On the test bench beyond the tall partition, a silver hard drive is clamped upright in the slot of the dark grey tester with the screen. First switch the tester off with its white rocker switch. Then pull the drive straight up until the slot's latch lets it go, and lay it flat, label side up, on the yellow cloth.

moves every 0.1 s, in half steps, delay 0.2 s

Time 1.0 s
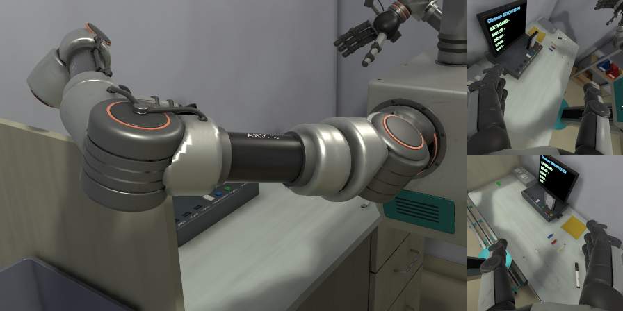C522 R580579617424564488477491597126t500425645i523574647m500574647r477574647e681600603 L449582503542555573590464476126t500576645i523426647m500426647r477426647e465555386

hold
B500496503
B500486511
B500473521
B499461530
B498451538
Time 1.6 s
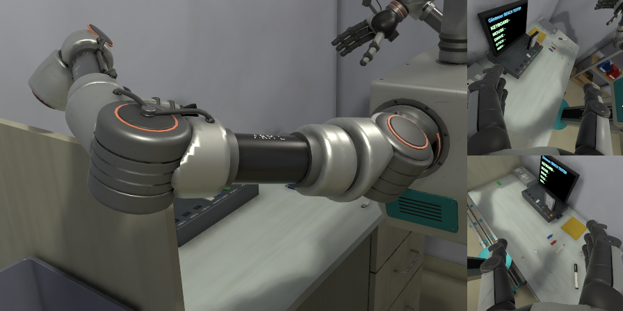C522 R578579620424564486474491596126t500425645i523574647m500574647r477574647e680599610 L451582501539554574591464478126t500576645i523426647m500426647r477426647e472555386

B497444543
B495441546
B493441546
B491444544
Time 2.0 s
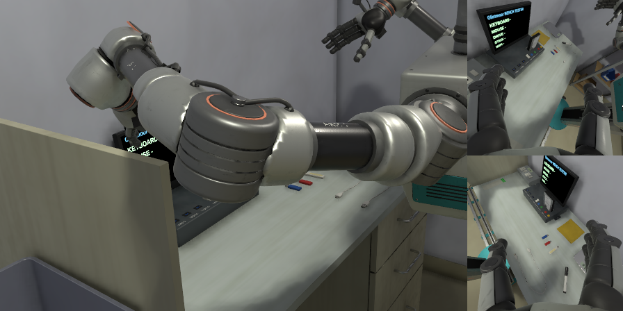C522 R574579635427564476462491592126t500425645i523574647m500574647r477574647e676599638 L464582501529555578593464491126t500576645i523426647m500426647r477426647e499555389

B490451539
B490461532
B492472523
B496484514
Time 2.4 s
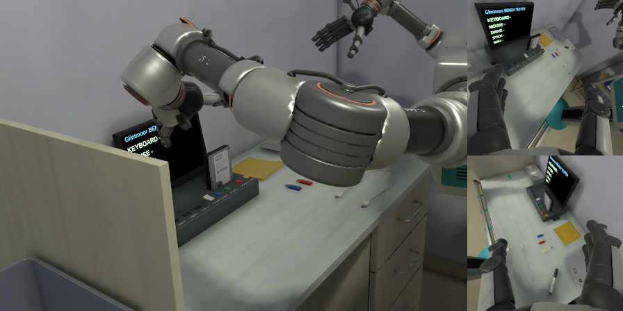C522 R572579647430563467451491587126t500425645i523574647m500574647r477574647e672599661 L478582501519555581593464502126t500576645i523426647m500426647r477426647e527555392

hold
hold
hold
hold
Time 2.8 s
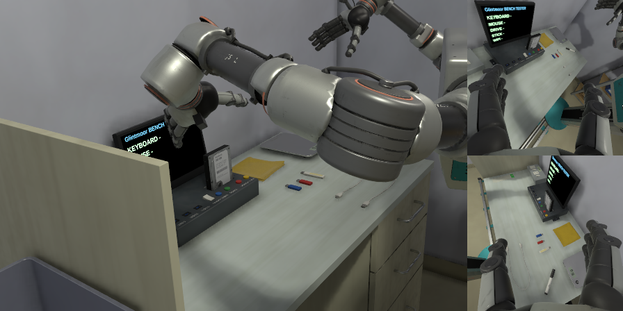C522 R570579648431564465449491585126t500425645i523574647m500574647r477574647e671600666 L480582500517555582593464504126t500576645i523426647m500426647r477426647e532555393

hold
hold
hold
hold
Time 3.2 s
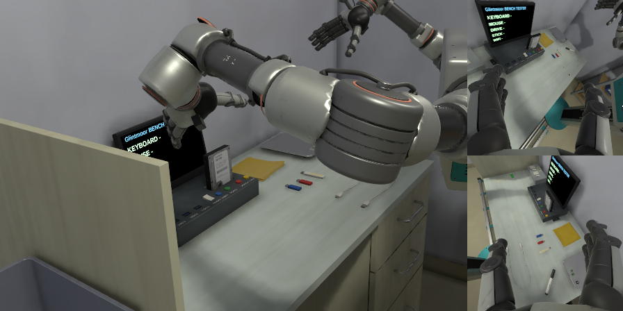C522 R570579648431563465449491586126t500425645i523574647m500574647r477574647e671600665 L480582500518555582593464504126t500576645i523426647m500426647r477426647e532555393

hold
hold
Rt500503501i500499501m500499501r500499501
Rt500522508i500492504m500492504r500492504
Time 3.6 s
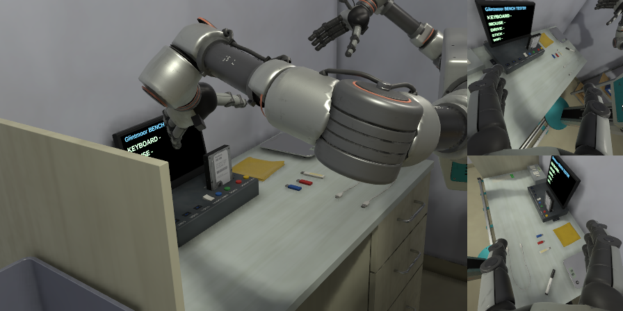C522 R570579648431564465449491585126t500425645i523574647m500574647r477574647e671600665 L480582499518555582593464504126t500576645i523426647m500426647r477426647e532555393

Rt500556510i500470509m500470509r500470509
Rt500586499i500448509m500448509r500448509
Rt500596479i500447505m500447505r500447505
Ri500464501m500464501r500464501
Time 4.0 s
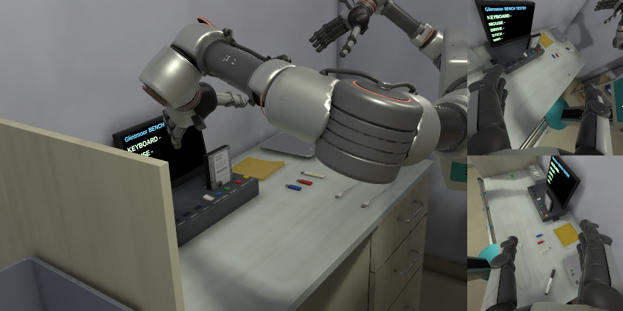C522 R570579648431564465449491585065t500467656i523549655m500549655r477549655e671600665 L480582499518555582593464504126t500576645i523426647m500426647r477426647e532555393

Rt500541479
Rt500517490
Rt500509493i500491494m500480494r500491494
Rt500496499i500492480m500477479r500492480
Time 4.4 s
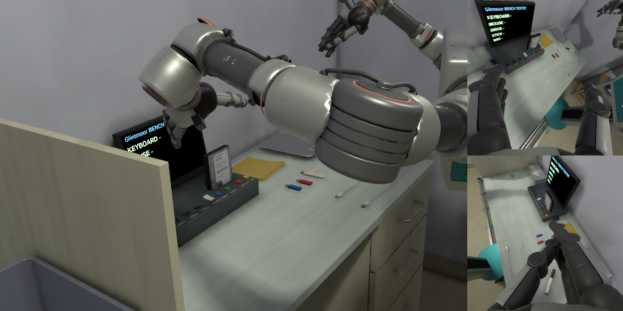C522 R570579648431564465449491585000t500519644i523514656m500530658r477514656e671600665 L480582499518555582593464504126t500576645i523426647m500426647r477426647e532555393

Rt500486500i500494461m500479461r500494461
Rt500479502i500505460m500486456r500505460
Rt500483502i500510473r500510473
Rt500491500m500492479
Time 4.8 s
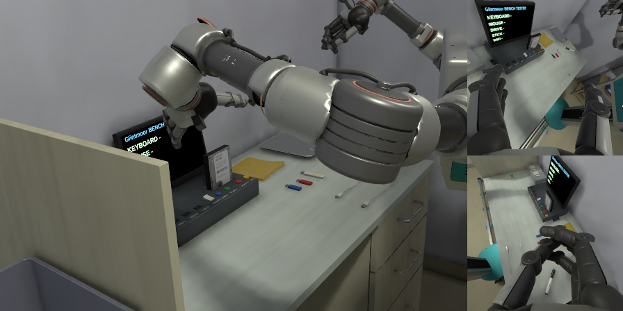C522 R570579648431564465449491585000t500511643i523502620m500522634r477502620e671600665 L480582499518555582593464504126t500576645i523426647m500426647r477426647e532555393

Rt500494500i500504496r500504496
Rm500500497
R499504499t500497501m500499496
R492514494496502501500
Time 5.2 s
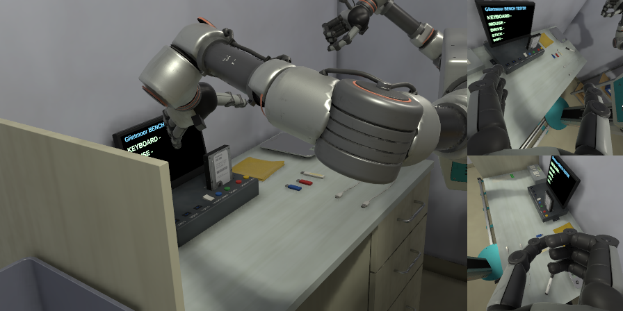C522 R570579648431564465449491585000t500500644i523511609m500514612r477511609e671600665 L480582499518555582593464504126t500576645i523426647m500426647r477426647e532555393

R480530489489506503500
R469548480482512504500t500500501m500499499
R459562473477514505500
R452570468477516505500t500501501m500499500
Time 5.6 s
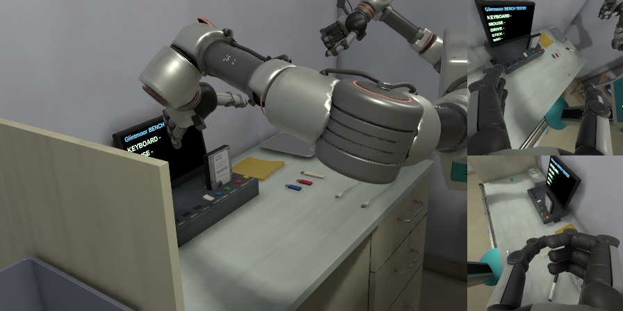C522 R566586645428559464453497588000t500499644i523511608m500513609r477511608e671605664 L480582499518555582593464504126t500576645i523426647m500426647r477426647e532555393

R447574463476520504500m500499500
R445574458476522501500t500501500
R444572457477522500500
R441568454480522500500e489502503
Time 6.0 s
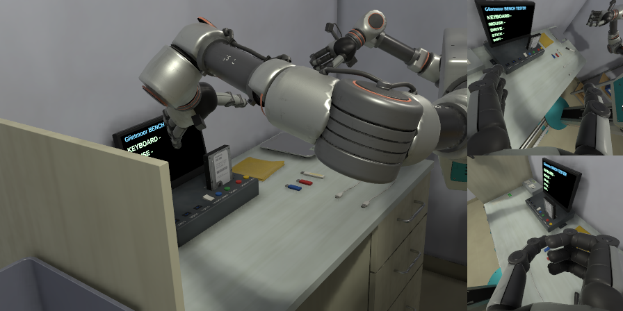C522 R554602637422551465466513593000t500499645i523511608m500512608r477511608e671614660 L480582499518555582593464504126t500576645i523426647m500426647r477426647e532555393

R440564453482522498500e477490511
R438562449483524494500e457494517
R437558447486526491500e433522509
R435554446489526491500e415554494
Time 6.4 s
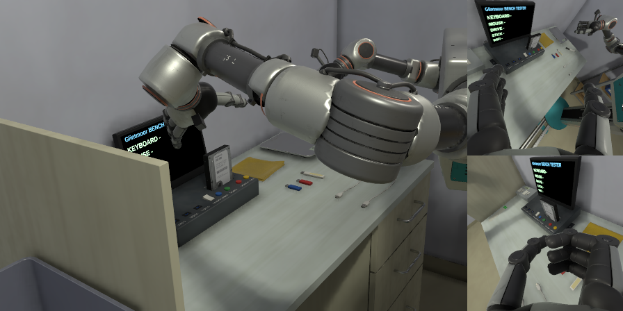C522 R541616626418549471483528595000t500500645i523511608m500511608r477511608e665614662 L481582499518555582593464504126t500576645i523426647m500426647r477426647e532555393

R435550443492526491500e400576475
R433546440494528489500
R431542439496530487500
R431538436500530486500
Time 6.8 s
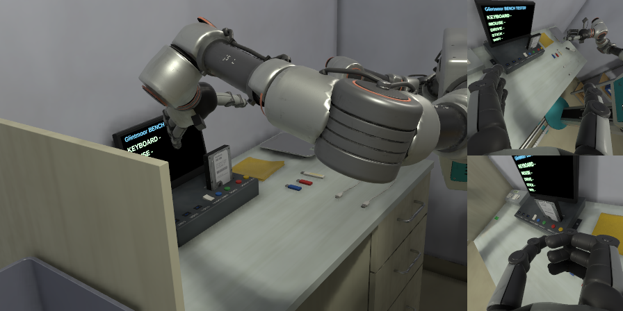C522 R526628614417553484504535594000t500500645i523511608m500511608r477511608e643629657 L480582500518555582593464504126t500576645i523426647m500426647r477426647e532555393

R430534434502532484500
R430528434504534484500
R431524433507532485500
R434520433509532486500e371496425
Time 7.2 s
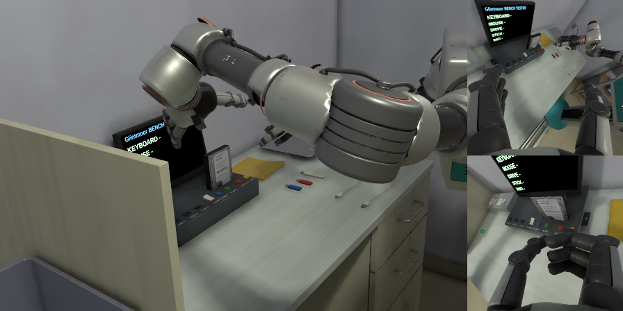C522 R511636599421562503529533590000t500500645i523511608m500511608r477511608e615642642 L480582499518555582593464504126t500576645i523426647m500426647r477426647e532555393

R436516432511532486500e366450455
R437512433514532486500e362404476
R441510440513530487500e372396466
R448508447513528487500e393414448
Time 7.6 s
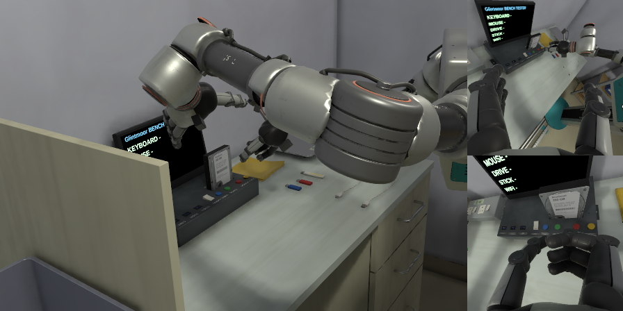C522 R495641583433568529555520581000t500500645i523511608m500511608r477511608e585632631 L480582499518555582593464504126t500576645i523426647m500426647r477426647e532555393

R459504456511522489500e419436440
R472502469507514493500e448458453
R485502481504508496500e471478467
R493500493501504499500e489492486
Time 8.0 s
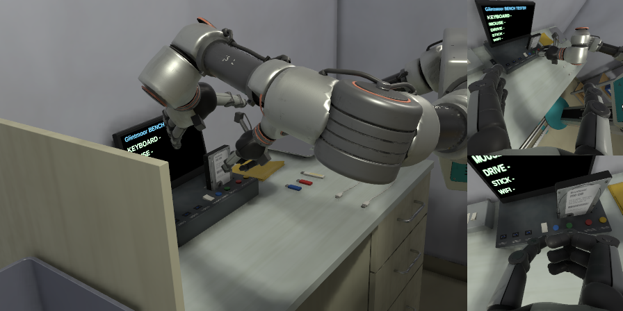C522 R487642575442570543567511573000t500500645i523511608m500511608r477511608e567617619 L480582499518555582593464504126t500576645i523426647m500426647r477426647e532555393

hold
hold
R494506506497500497500
R486516511492502494500e497490506
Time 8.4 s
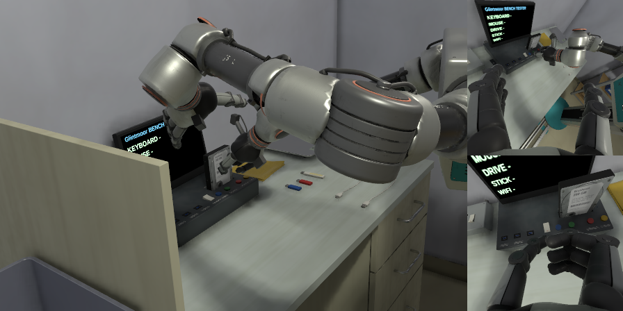C522 R487642574444570545569510572000t500500645i523511608m500511608r477511608e566616617 L480582499518555582593464504126t500576645i523426647m500426647r477426647e532555393

R473526521486504489500e493476510
R463534531482506484500e491468511
R460540534479506484500e490464510
R463542531479506484500e491470506
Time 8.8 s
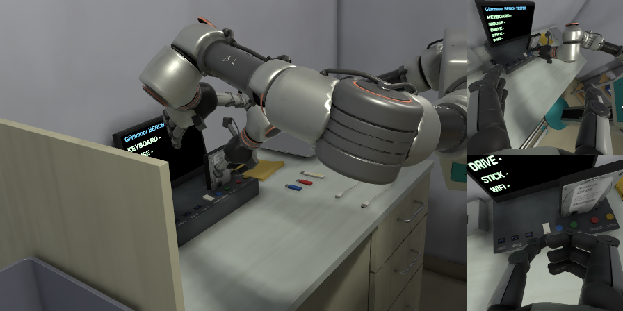C522 R480649579453579538573511568000t500500645i523511608m500511608r477511608e564611618 L480582499517555582593464504126t500576645i523426647m500426647r477426647e532555393

R469540525483504489500e492480500
R474540520490502493500e496494496
R480536517493502496500e500510492
R487532513494500497500e501514493
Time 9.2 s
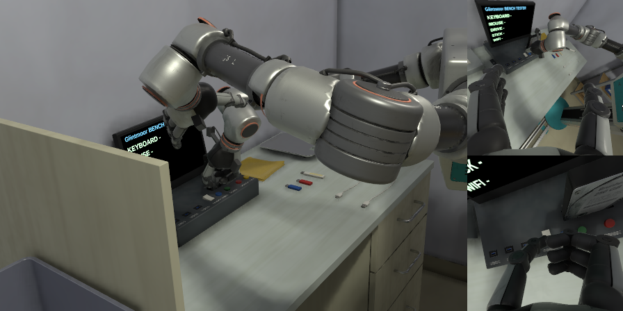C522 R473658585461587531576511564000t500500645i523511608m500511608r477511608e562607618 L480582499518555582593464504126t500576645i523426647m500426647r477426647e532555393

R493526507
R497520503500500500500
R499514499
R500510500
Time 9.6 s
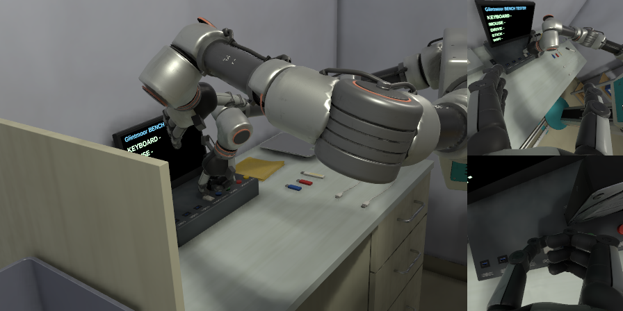C522 R472663586462587530576512564000t500500645i523511608m500511608r477511608e562609617 L480582499518555582593464504126t500576645i523426647m500426647r477426647e532555393

hold
hold
R504500499
R509490497500500500500
R516478496507500504500t500499501
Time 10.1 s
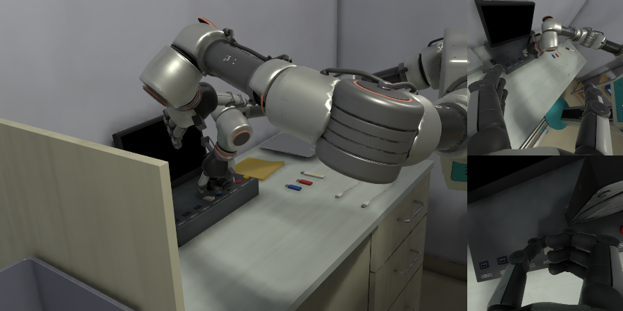C522 R472663586462587530576512564000t500500645i523511608m500511608r477511608e562609617 L480582499518555582593464504126t500576645i523426647m500426647r477426647e532555393

R523472497513498510500
R528476500521496516500e507480527
R528484503525496520500t500501500e504470527
R528490506527496521500e500466520
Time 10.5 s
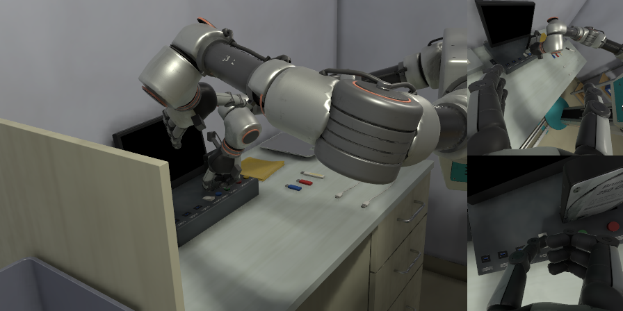C522 R476658585454581537574511566000t500499646i523511608m500511608r477511608e564607621 L480582499518555582593464504126t500576645i523426647m500426647r477426647e532555393

R530494507528496520500e496456516
R530496513528496520500e491452508
R530496519527496521500e490450504
R528498523528496523500e489454497
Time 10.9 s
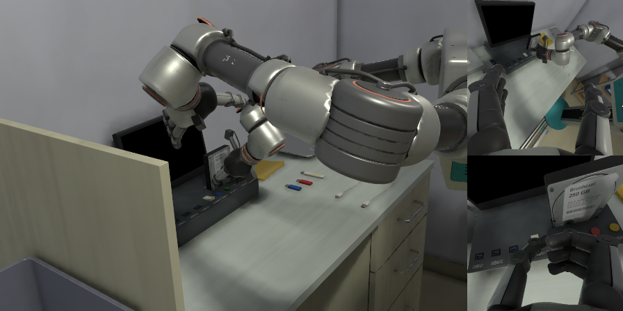C522 R483656588440562551570509571000t500500645i523511608m500511608r477511608e563598625 L480582499518555582593464504126t500576645i523426647m500426647r477426647e532555393

R528500526529496521500e486456489
R527500527528496520500e485456484
R527500527528496520500e482462476
R527502527528496520500e480472469
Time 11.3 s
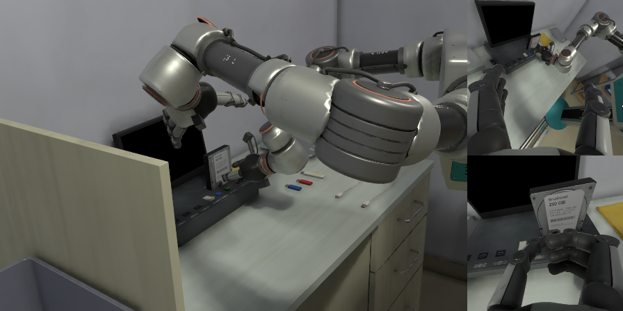C522 R489655595428535559565505576000t500500645i523511608m500511608r477511608e561587624 L480582499518555582593464504126t500576645i523426647m500426647r477426647e532555393

R525502526524496519500e478472457
R518500519517498514500e479474459
R510498510513500510500e485486467
R504500504e492496480
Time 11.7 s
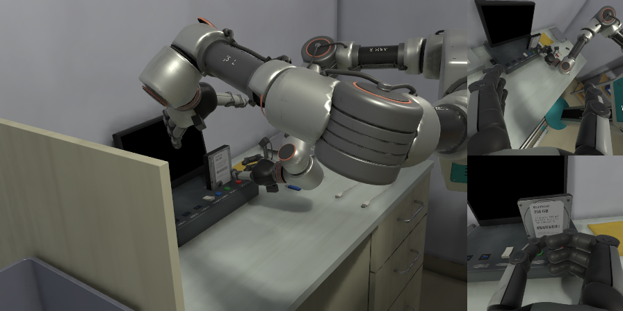C522 R494655600422517560562501579000t500500645i523511608m500511608r477511608e556581616 L480582499518555582593464504126t500576645i523426647m500426647r477426647e532556393

R501502501
hold
hold
Rt500499500i500501501r500501501
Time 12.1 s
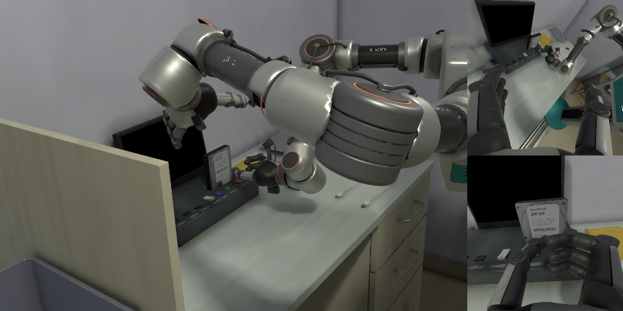C522 R494654600422514561562500579000t500500645i523511608m500511608r477511608e555580614 L480582499518555582593464504126t500576645i523426647m500426647r477426647e532555393

Rt500489504i500504511m500503511r500504511
Rt500468508i500520531m500520531r500520531
Rt500443504i500546537m500546537r500546537
Rt500435497i500556526m500556526r500556526
Rt500452493i500540509m500540509r500540509
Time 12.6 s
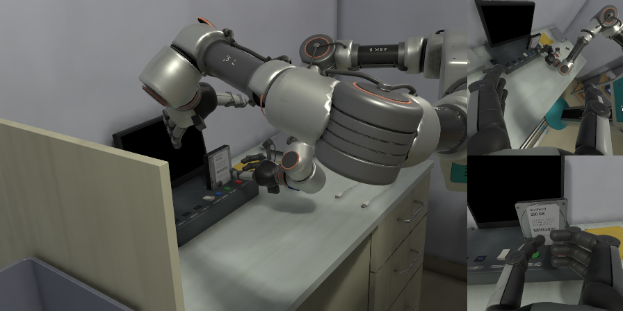C522 R494654600422514561562500579037t500476653i523529638m500530638r477529638e555580614 L480582499518555582593464504126t500576645i523426647m500426647r477426647e532555393

Rt500472493
Rt500486494i500508498m500508498r500508498
Rt500493497i500506499r500506499
R499500501t500499498i500501499m500500499r500501499
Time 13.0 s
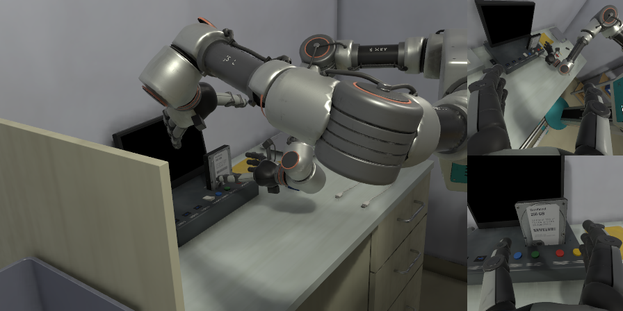C522 R494654600422514561562500578124t500428647i523570647m500570647r477570647e555580614 L480582499518555582593464504126t500576645i523426647m500426647r477426647e532555393

R491500506t500502501i500498501m500498501r500498501
R483498514t500510504i500492502m500493502r500492502
R470498524503500500500t500505500i500496500m500496500r500496500
R462498529t500502499e499490499
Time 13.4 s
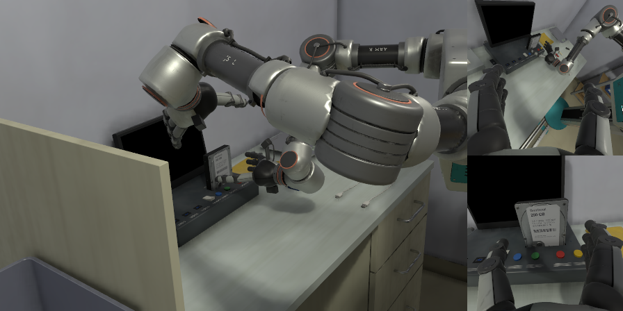C522 R492654602422514561562500578123t500429646i523570647m500570647r477570647e556580614 L480582499518555582593464504126t500576645i523426647m500426647r477426647e532555393

R463500528i500499499m500498499r500499499e499492499
R470500524t500500498i500497499m500497499r500497499e499494501
R480500517t500502499
R489500508t500503500i500499500m500499500r500499500
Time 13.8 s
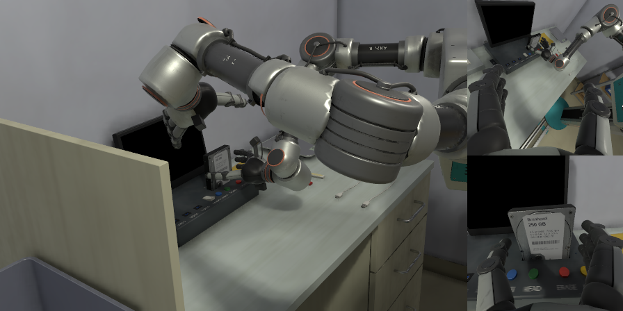C522 R484654608422513562562499578116t500432646i523565647m500565647r477565647e555579614 L480582499518555582593464504126t500576645i523426647m500426647r477426647e532555393

R496502504t500514502i500493501m500493501r500493501
Rt500502500i500499500m500499500r500499500
Rt500509502i500494501m500495501r500494501
Rt500495498i500500499m500499499r500500499
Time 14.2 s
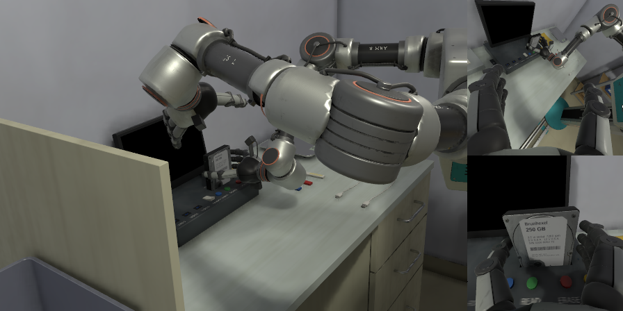C522 R483654609422513561562499579104t500439646i523560647m500560647r477560647e556579614 L480582499518555582593464504126t500576645i523426647m500426647r477426647e532555393

Rt500496499i500497500m500496500r500497500
Ri500497499r500497499
Ri500496500m500496500r500496500
Ri500496500m500496500r500496500
Rt500499500i500495500m500496500r500495500
Rm500501500
Ri500501500m500501500r500500499
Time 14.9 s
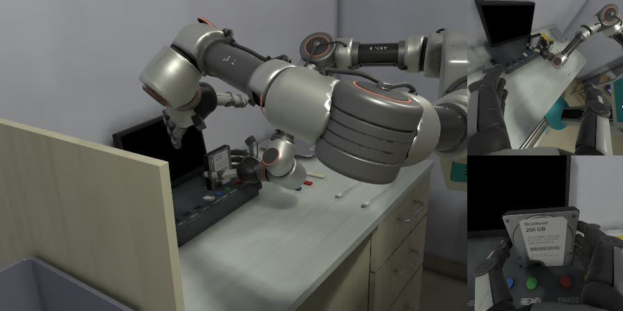C522 R483654609422513562562499578104t500434645i523554647m500555647r477554647e556579614 L480582500518555582593464504126t500576645i523426647m500426647r477426647e532555393

Rt500513501i500497500m500496500r500497500
Rt500526502i500490501m500489501r500490501
Rt500538499i500482500m500482500r500482501
Rt500539497i500479500m500479500r500479500
Rt500540496i500477499m500477499r500477499
R500496500
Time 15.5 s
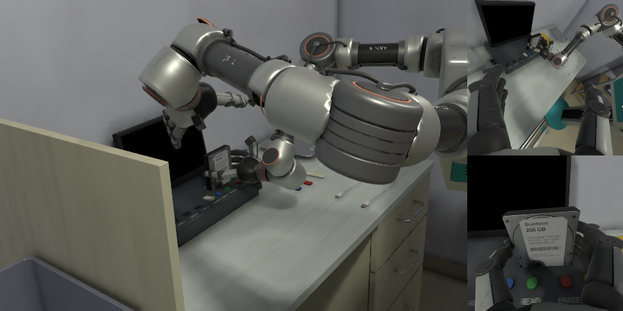C522 R483654609422513561562499579096t500441645i523554647m500554647r477554647e556579614 L480582499518555582593464504126t500576645i523426647m500426647r477426647e532555393

R500490500
R500474500t500539497
R500458500
R501444499
R501436499
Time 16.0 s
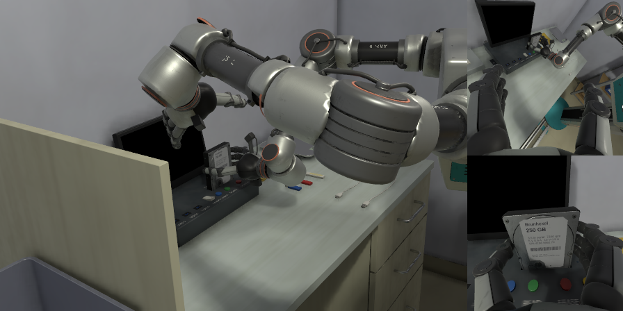C522 R483649609422513561562499579095t500441645i523554647m500553647r477553646e556575615 L480582500518555582593464504126t500576645i523426647m500426647r477426647e532555393

R500444500
R499460501
R500480500
hold
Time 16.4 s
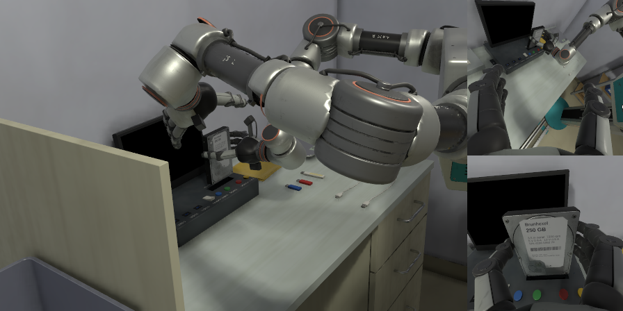C522 R483638609422513561562499579095t500440645i523554647m500553647r477553646e558566618 L480582499518555582593464504126t500576645i523426647m500426647r477426647e532555393

hold
R504498504496504501500
R510496513489508500500
R517494523482512498500
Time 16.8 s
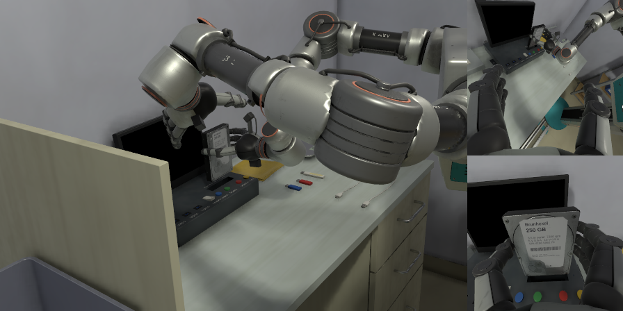C522 R483637609423514562563501578095t500440645i523554647m500553647r477553646e558565618 L480582499518555582593464504126t500576645i523426647m500426647r477426647e532555393

R522492528477516497500
R525490534473520496500
R525490537470522495500
R527492538469520497500e531484543
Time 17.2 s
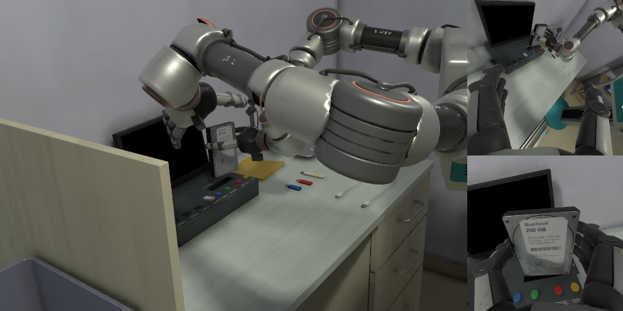C522 R488636616431527568572511568095t500441645i523554647m500553647r477553646e563563626 L480582500518555582593464504126t500576645i523426647m500426647r477426647e532555393

R527492538469520497500
R528490537470522495500
R527490538470522495500
R525490537470520495500
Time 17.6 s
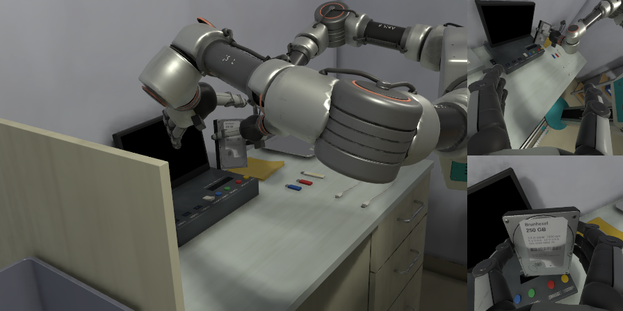C522 R494635624444545569583523551095t500441645i523554647m500553647r477553646e570560636 L480582499518555582593464504126t500576645i523426647m500426647r477426647e532555393

R527492538470520495500
R524498538472522497500
R521506538470522495500
R518516538469520497500
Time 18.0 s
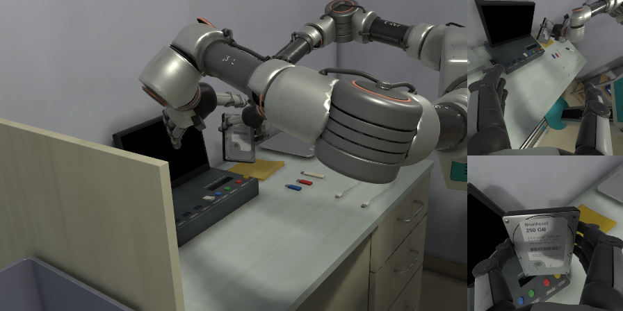C522 R500635633457563565590530531095t500441645i523554646m500553647r477553647e579560646 L480582500518555582593464504126t500576645i523426647m500426647r477426647e532555393

R515526538469520497500
R512532538470522495500
R512532538470522495500
R514532537470520495500
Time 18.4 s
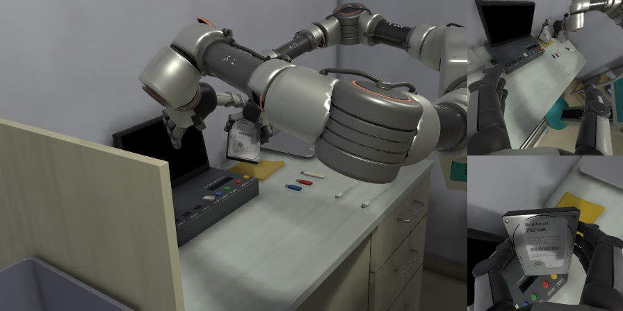C522 R503641641470578554595531508095t500441645i523554646m500553647r477553647e586566653 L480582500517555582593464504126t500576645i523426647m500426647r477426647e532555393

R512532538470520498500
R512534538470520498500
R512534538469520497500
R512534538469520497500
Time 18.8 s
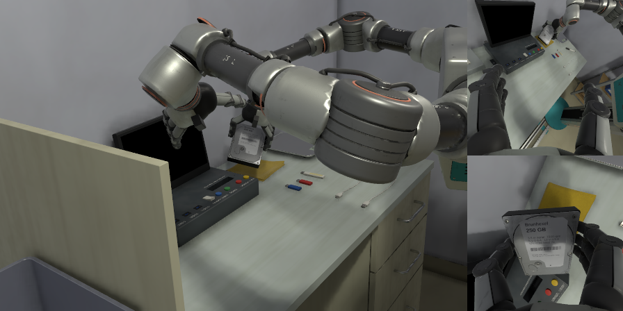C522 R506649650480590539595527485095t500441645i523554646m500553647r477553647e591572657 L480582500517555582593464504126t500576645i523426647m500426647r477426647e532555393

R512534538472520497500
R514534540472522497500
R512534538469522497500
R511534540469520497500
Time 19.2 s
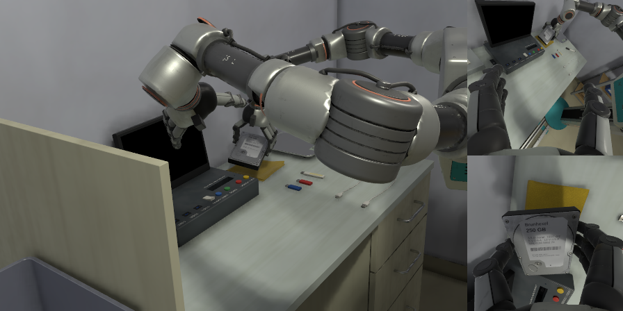C522 R509659659489598517591517462095t500441645i523554646m500553647r477553647e595580660 L480582499518555582593464504126t500576645i523426647m500426647r477426647e532555393

R512536541472520497500
R512536535473520498500
R512536530476516498500
R508536520484510498500
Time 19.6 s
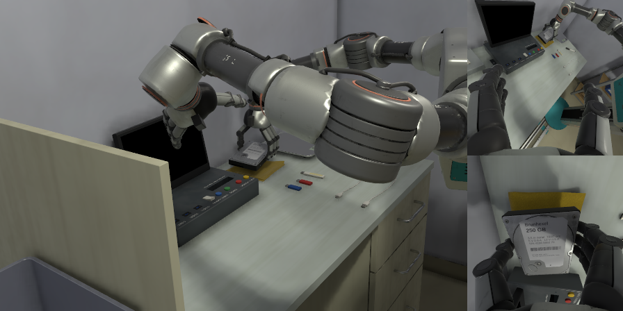C522 R511667666493600498585505447095t500440645i523554646m500553647r477553647e596589660 L480582500518555582593464504126t500576645i523426647m500426647r477426647e532555393

R503534511492506500500
R501526504
R500518500
R501512499
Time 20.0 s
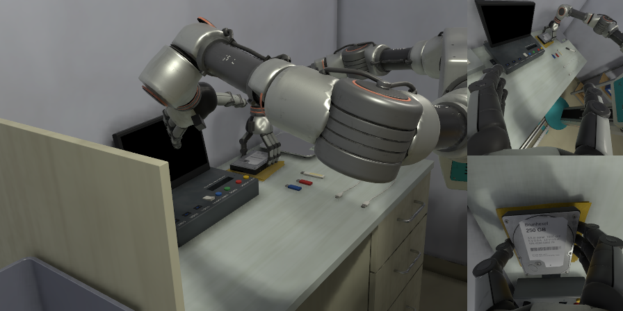C522 R513675669494599490582499443095t500440645i523553646m500553647r477553647e594595658 L480582500518555582593464504126t500576645i523426647m500426647r477426647e532555393

R500504500
R500502500t500542496i500476499m500477499r500477499
hold
hold
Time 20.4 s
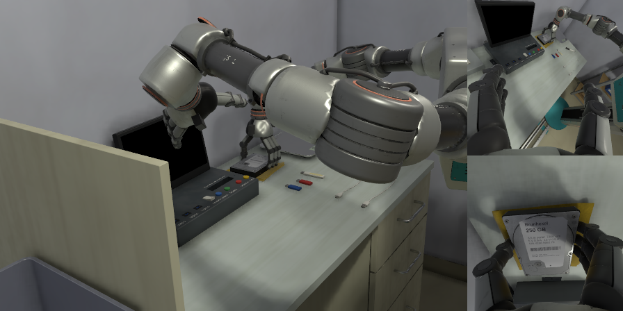C522 R512676669493599491582500443096t500440645i523554646m500553647r477553646e594596657 L480582499518555582593464504126t500576645i523426647m500426647r477426647e532555393

R500504500t500538497i500479500m500479500r500480500
Rt500520501i500492501m500492501r500492501
Rt500501501i500506501m500506501r500506501
Rt500494500i500511500m500511500r500511500
Rt500492500i500511500m500511500r500511500
Rt500492499i500509499m500507499r500507499
Rt500497500i500508499m500502500r500502500
hold
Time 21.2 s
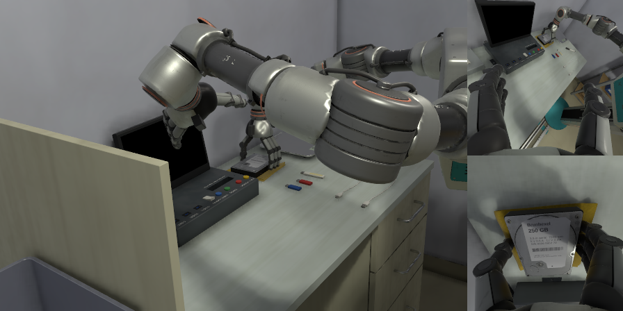C522 R512676669494599490582500443112t500435645i523562647m500564647r477564647e594596657 L480582499518555582593464504126t500576645i523426647m500426647r477426647e532555393

Ri500506498m500499500
hold
R501498499
R501492499i500503499
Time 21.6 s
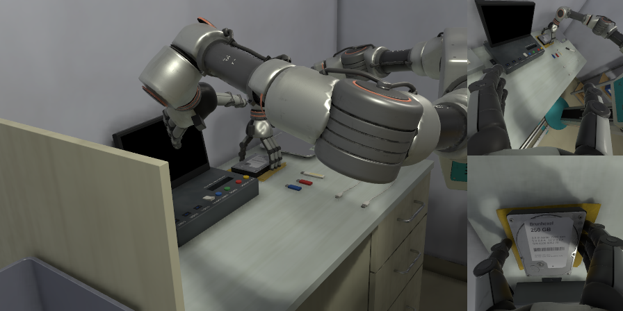C522 R512676669494599490582500443113t500434645i523566647m500564647r477565647e594596657 L480582499518555582593464504126t500576645i523426647m500426647r477426647e532555393

R500482500m500501500
R501470501i500498501
R507462496503500503500t500496500i500500501m500504500r500504500
R517456486507500507500
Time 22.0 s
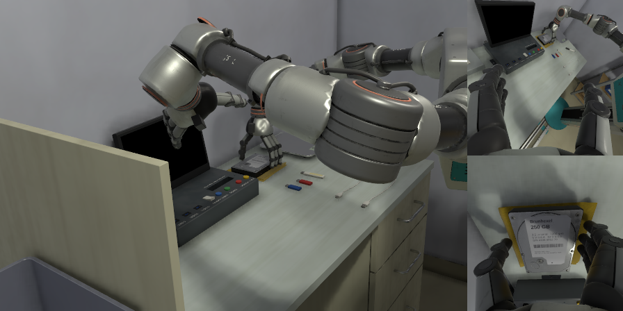C522 R513672669493599491582501443114t500433645i523568646m500565647r477565647e595594658 L480582499518555582593464504126t500576645i523426647m500426647r477426647e532555393

R530452476510500513500t500494500i500503501m500505500r500505500
R543448466514500520500t500495500i500504500m500505500r500504500e586454542
R550446459517500523500t500496500i500504500m500504500r500504500
R551448458517500520500t500497500i500503500m500503500r500503500
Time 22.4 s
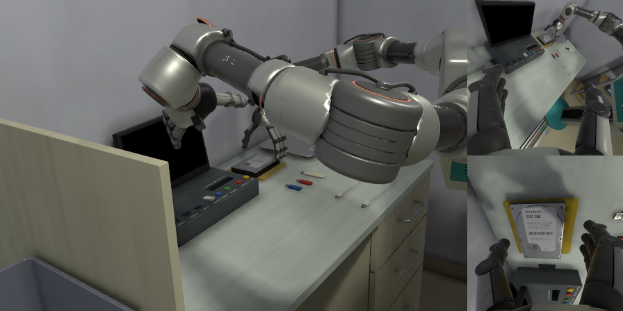C522 R519662665483599499581514443126t500427645i523571647m500571647r477571647e609585666 L480582499518555582593464504126t500576645i523426647m500426647r477426647e532555393

R543458466514500517500
R528472478508500511500
R516484487504500507500
hold
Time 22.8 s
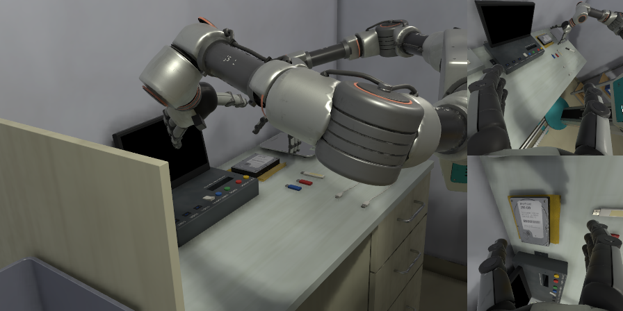C522 R528652657469595510578531445126t500424645i523574647m500574647r477574647e624580671 L481582499518555582593464504126t500576645i523426647m500426647r477426647e532556393

R500498500
hold
hold
hold
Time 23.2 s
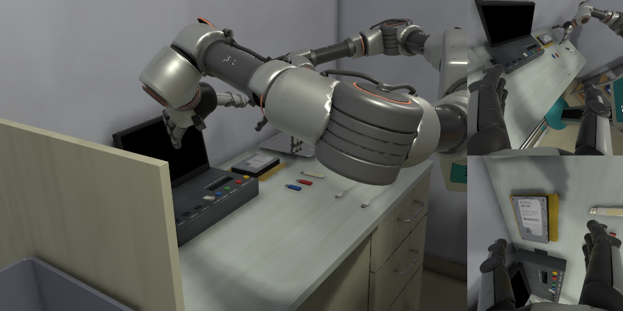C522 R528651657468594511577533446126t500424645i523574647m500574647r477574647e626579671 L480582499518555582593464504126t500576645i523426647m500426647r477426647e532556393

hold
hold
hold
hold
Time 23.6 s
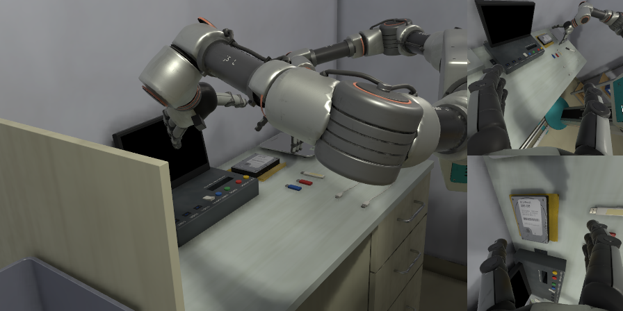C522 R528652657468594511577533446126t500424645i523574647m500574647r477574647e626579671 L480582499518555582593464504126t500576645i523426647m500426647r477426647e532556393

hold
hold
hold
hold
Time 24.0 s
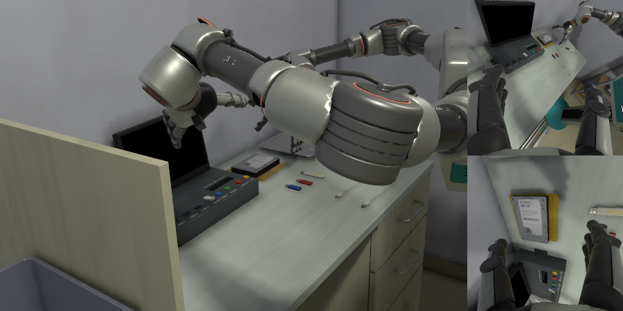C522 R528652657468594511577532446126t500424645i523574647m500574647r477574647e626579671 L480582499518555582593464504126t500576645i523426647m500426647r477426647e532556393

done
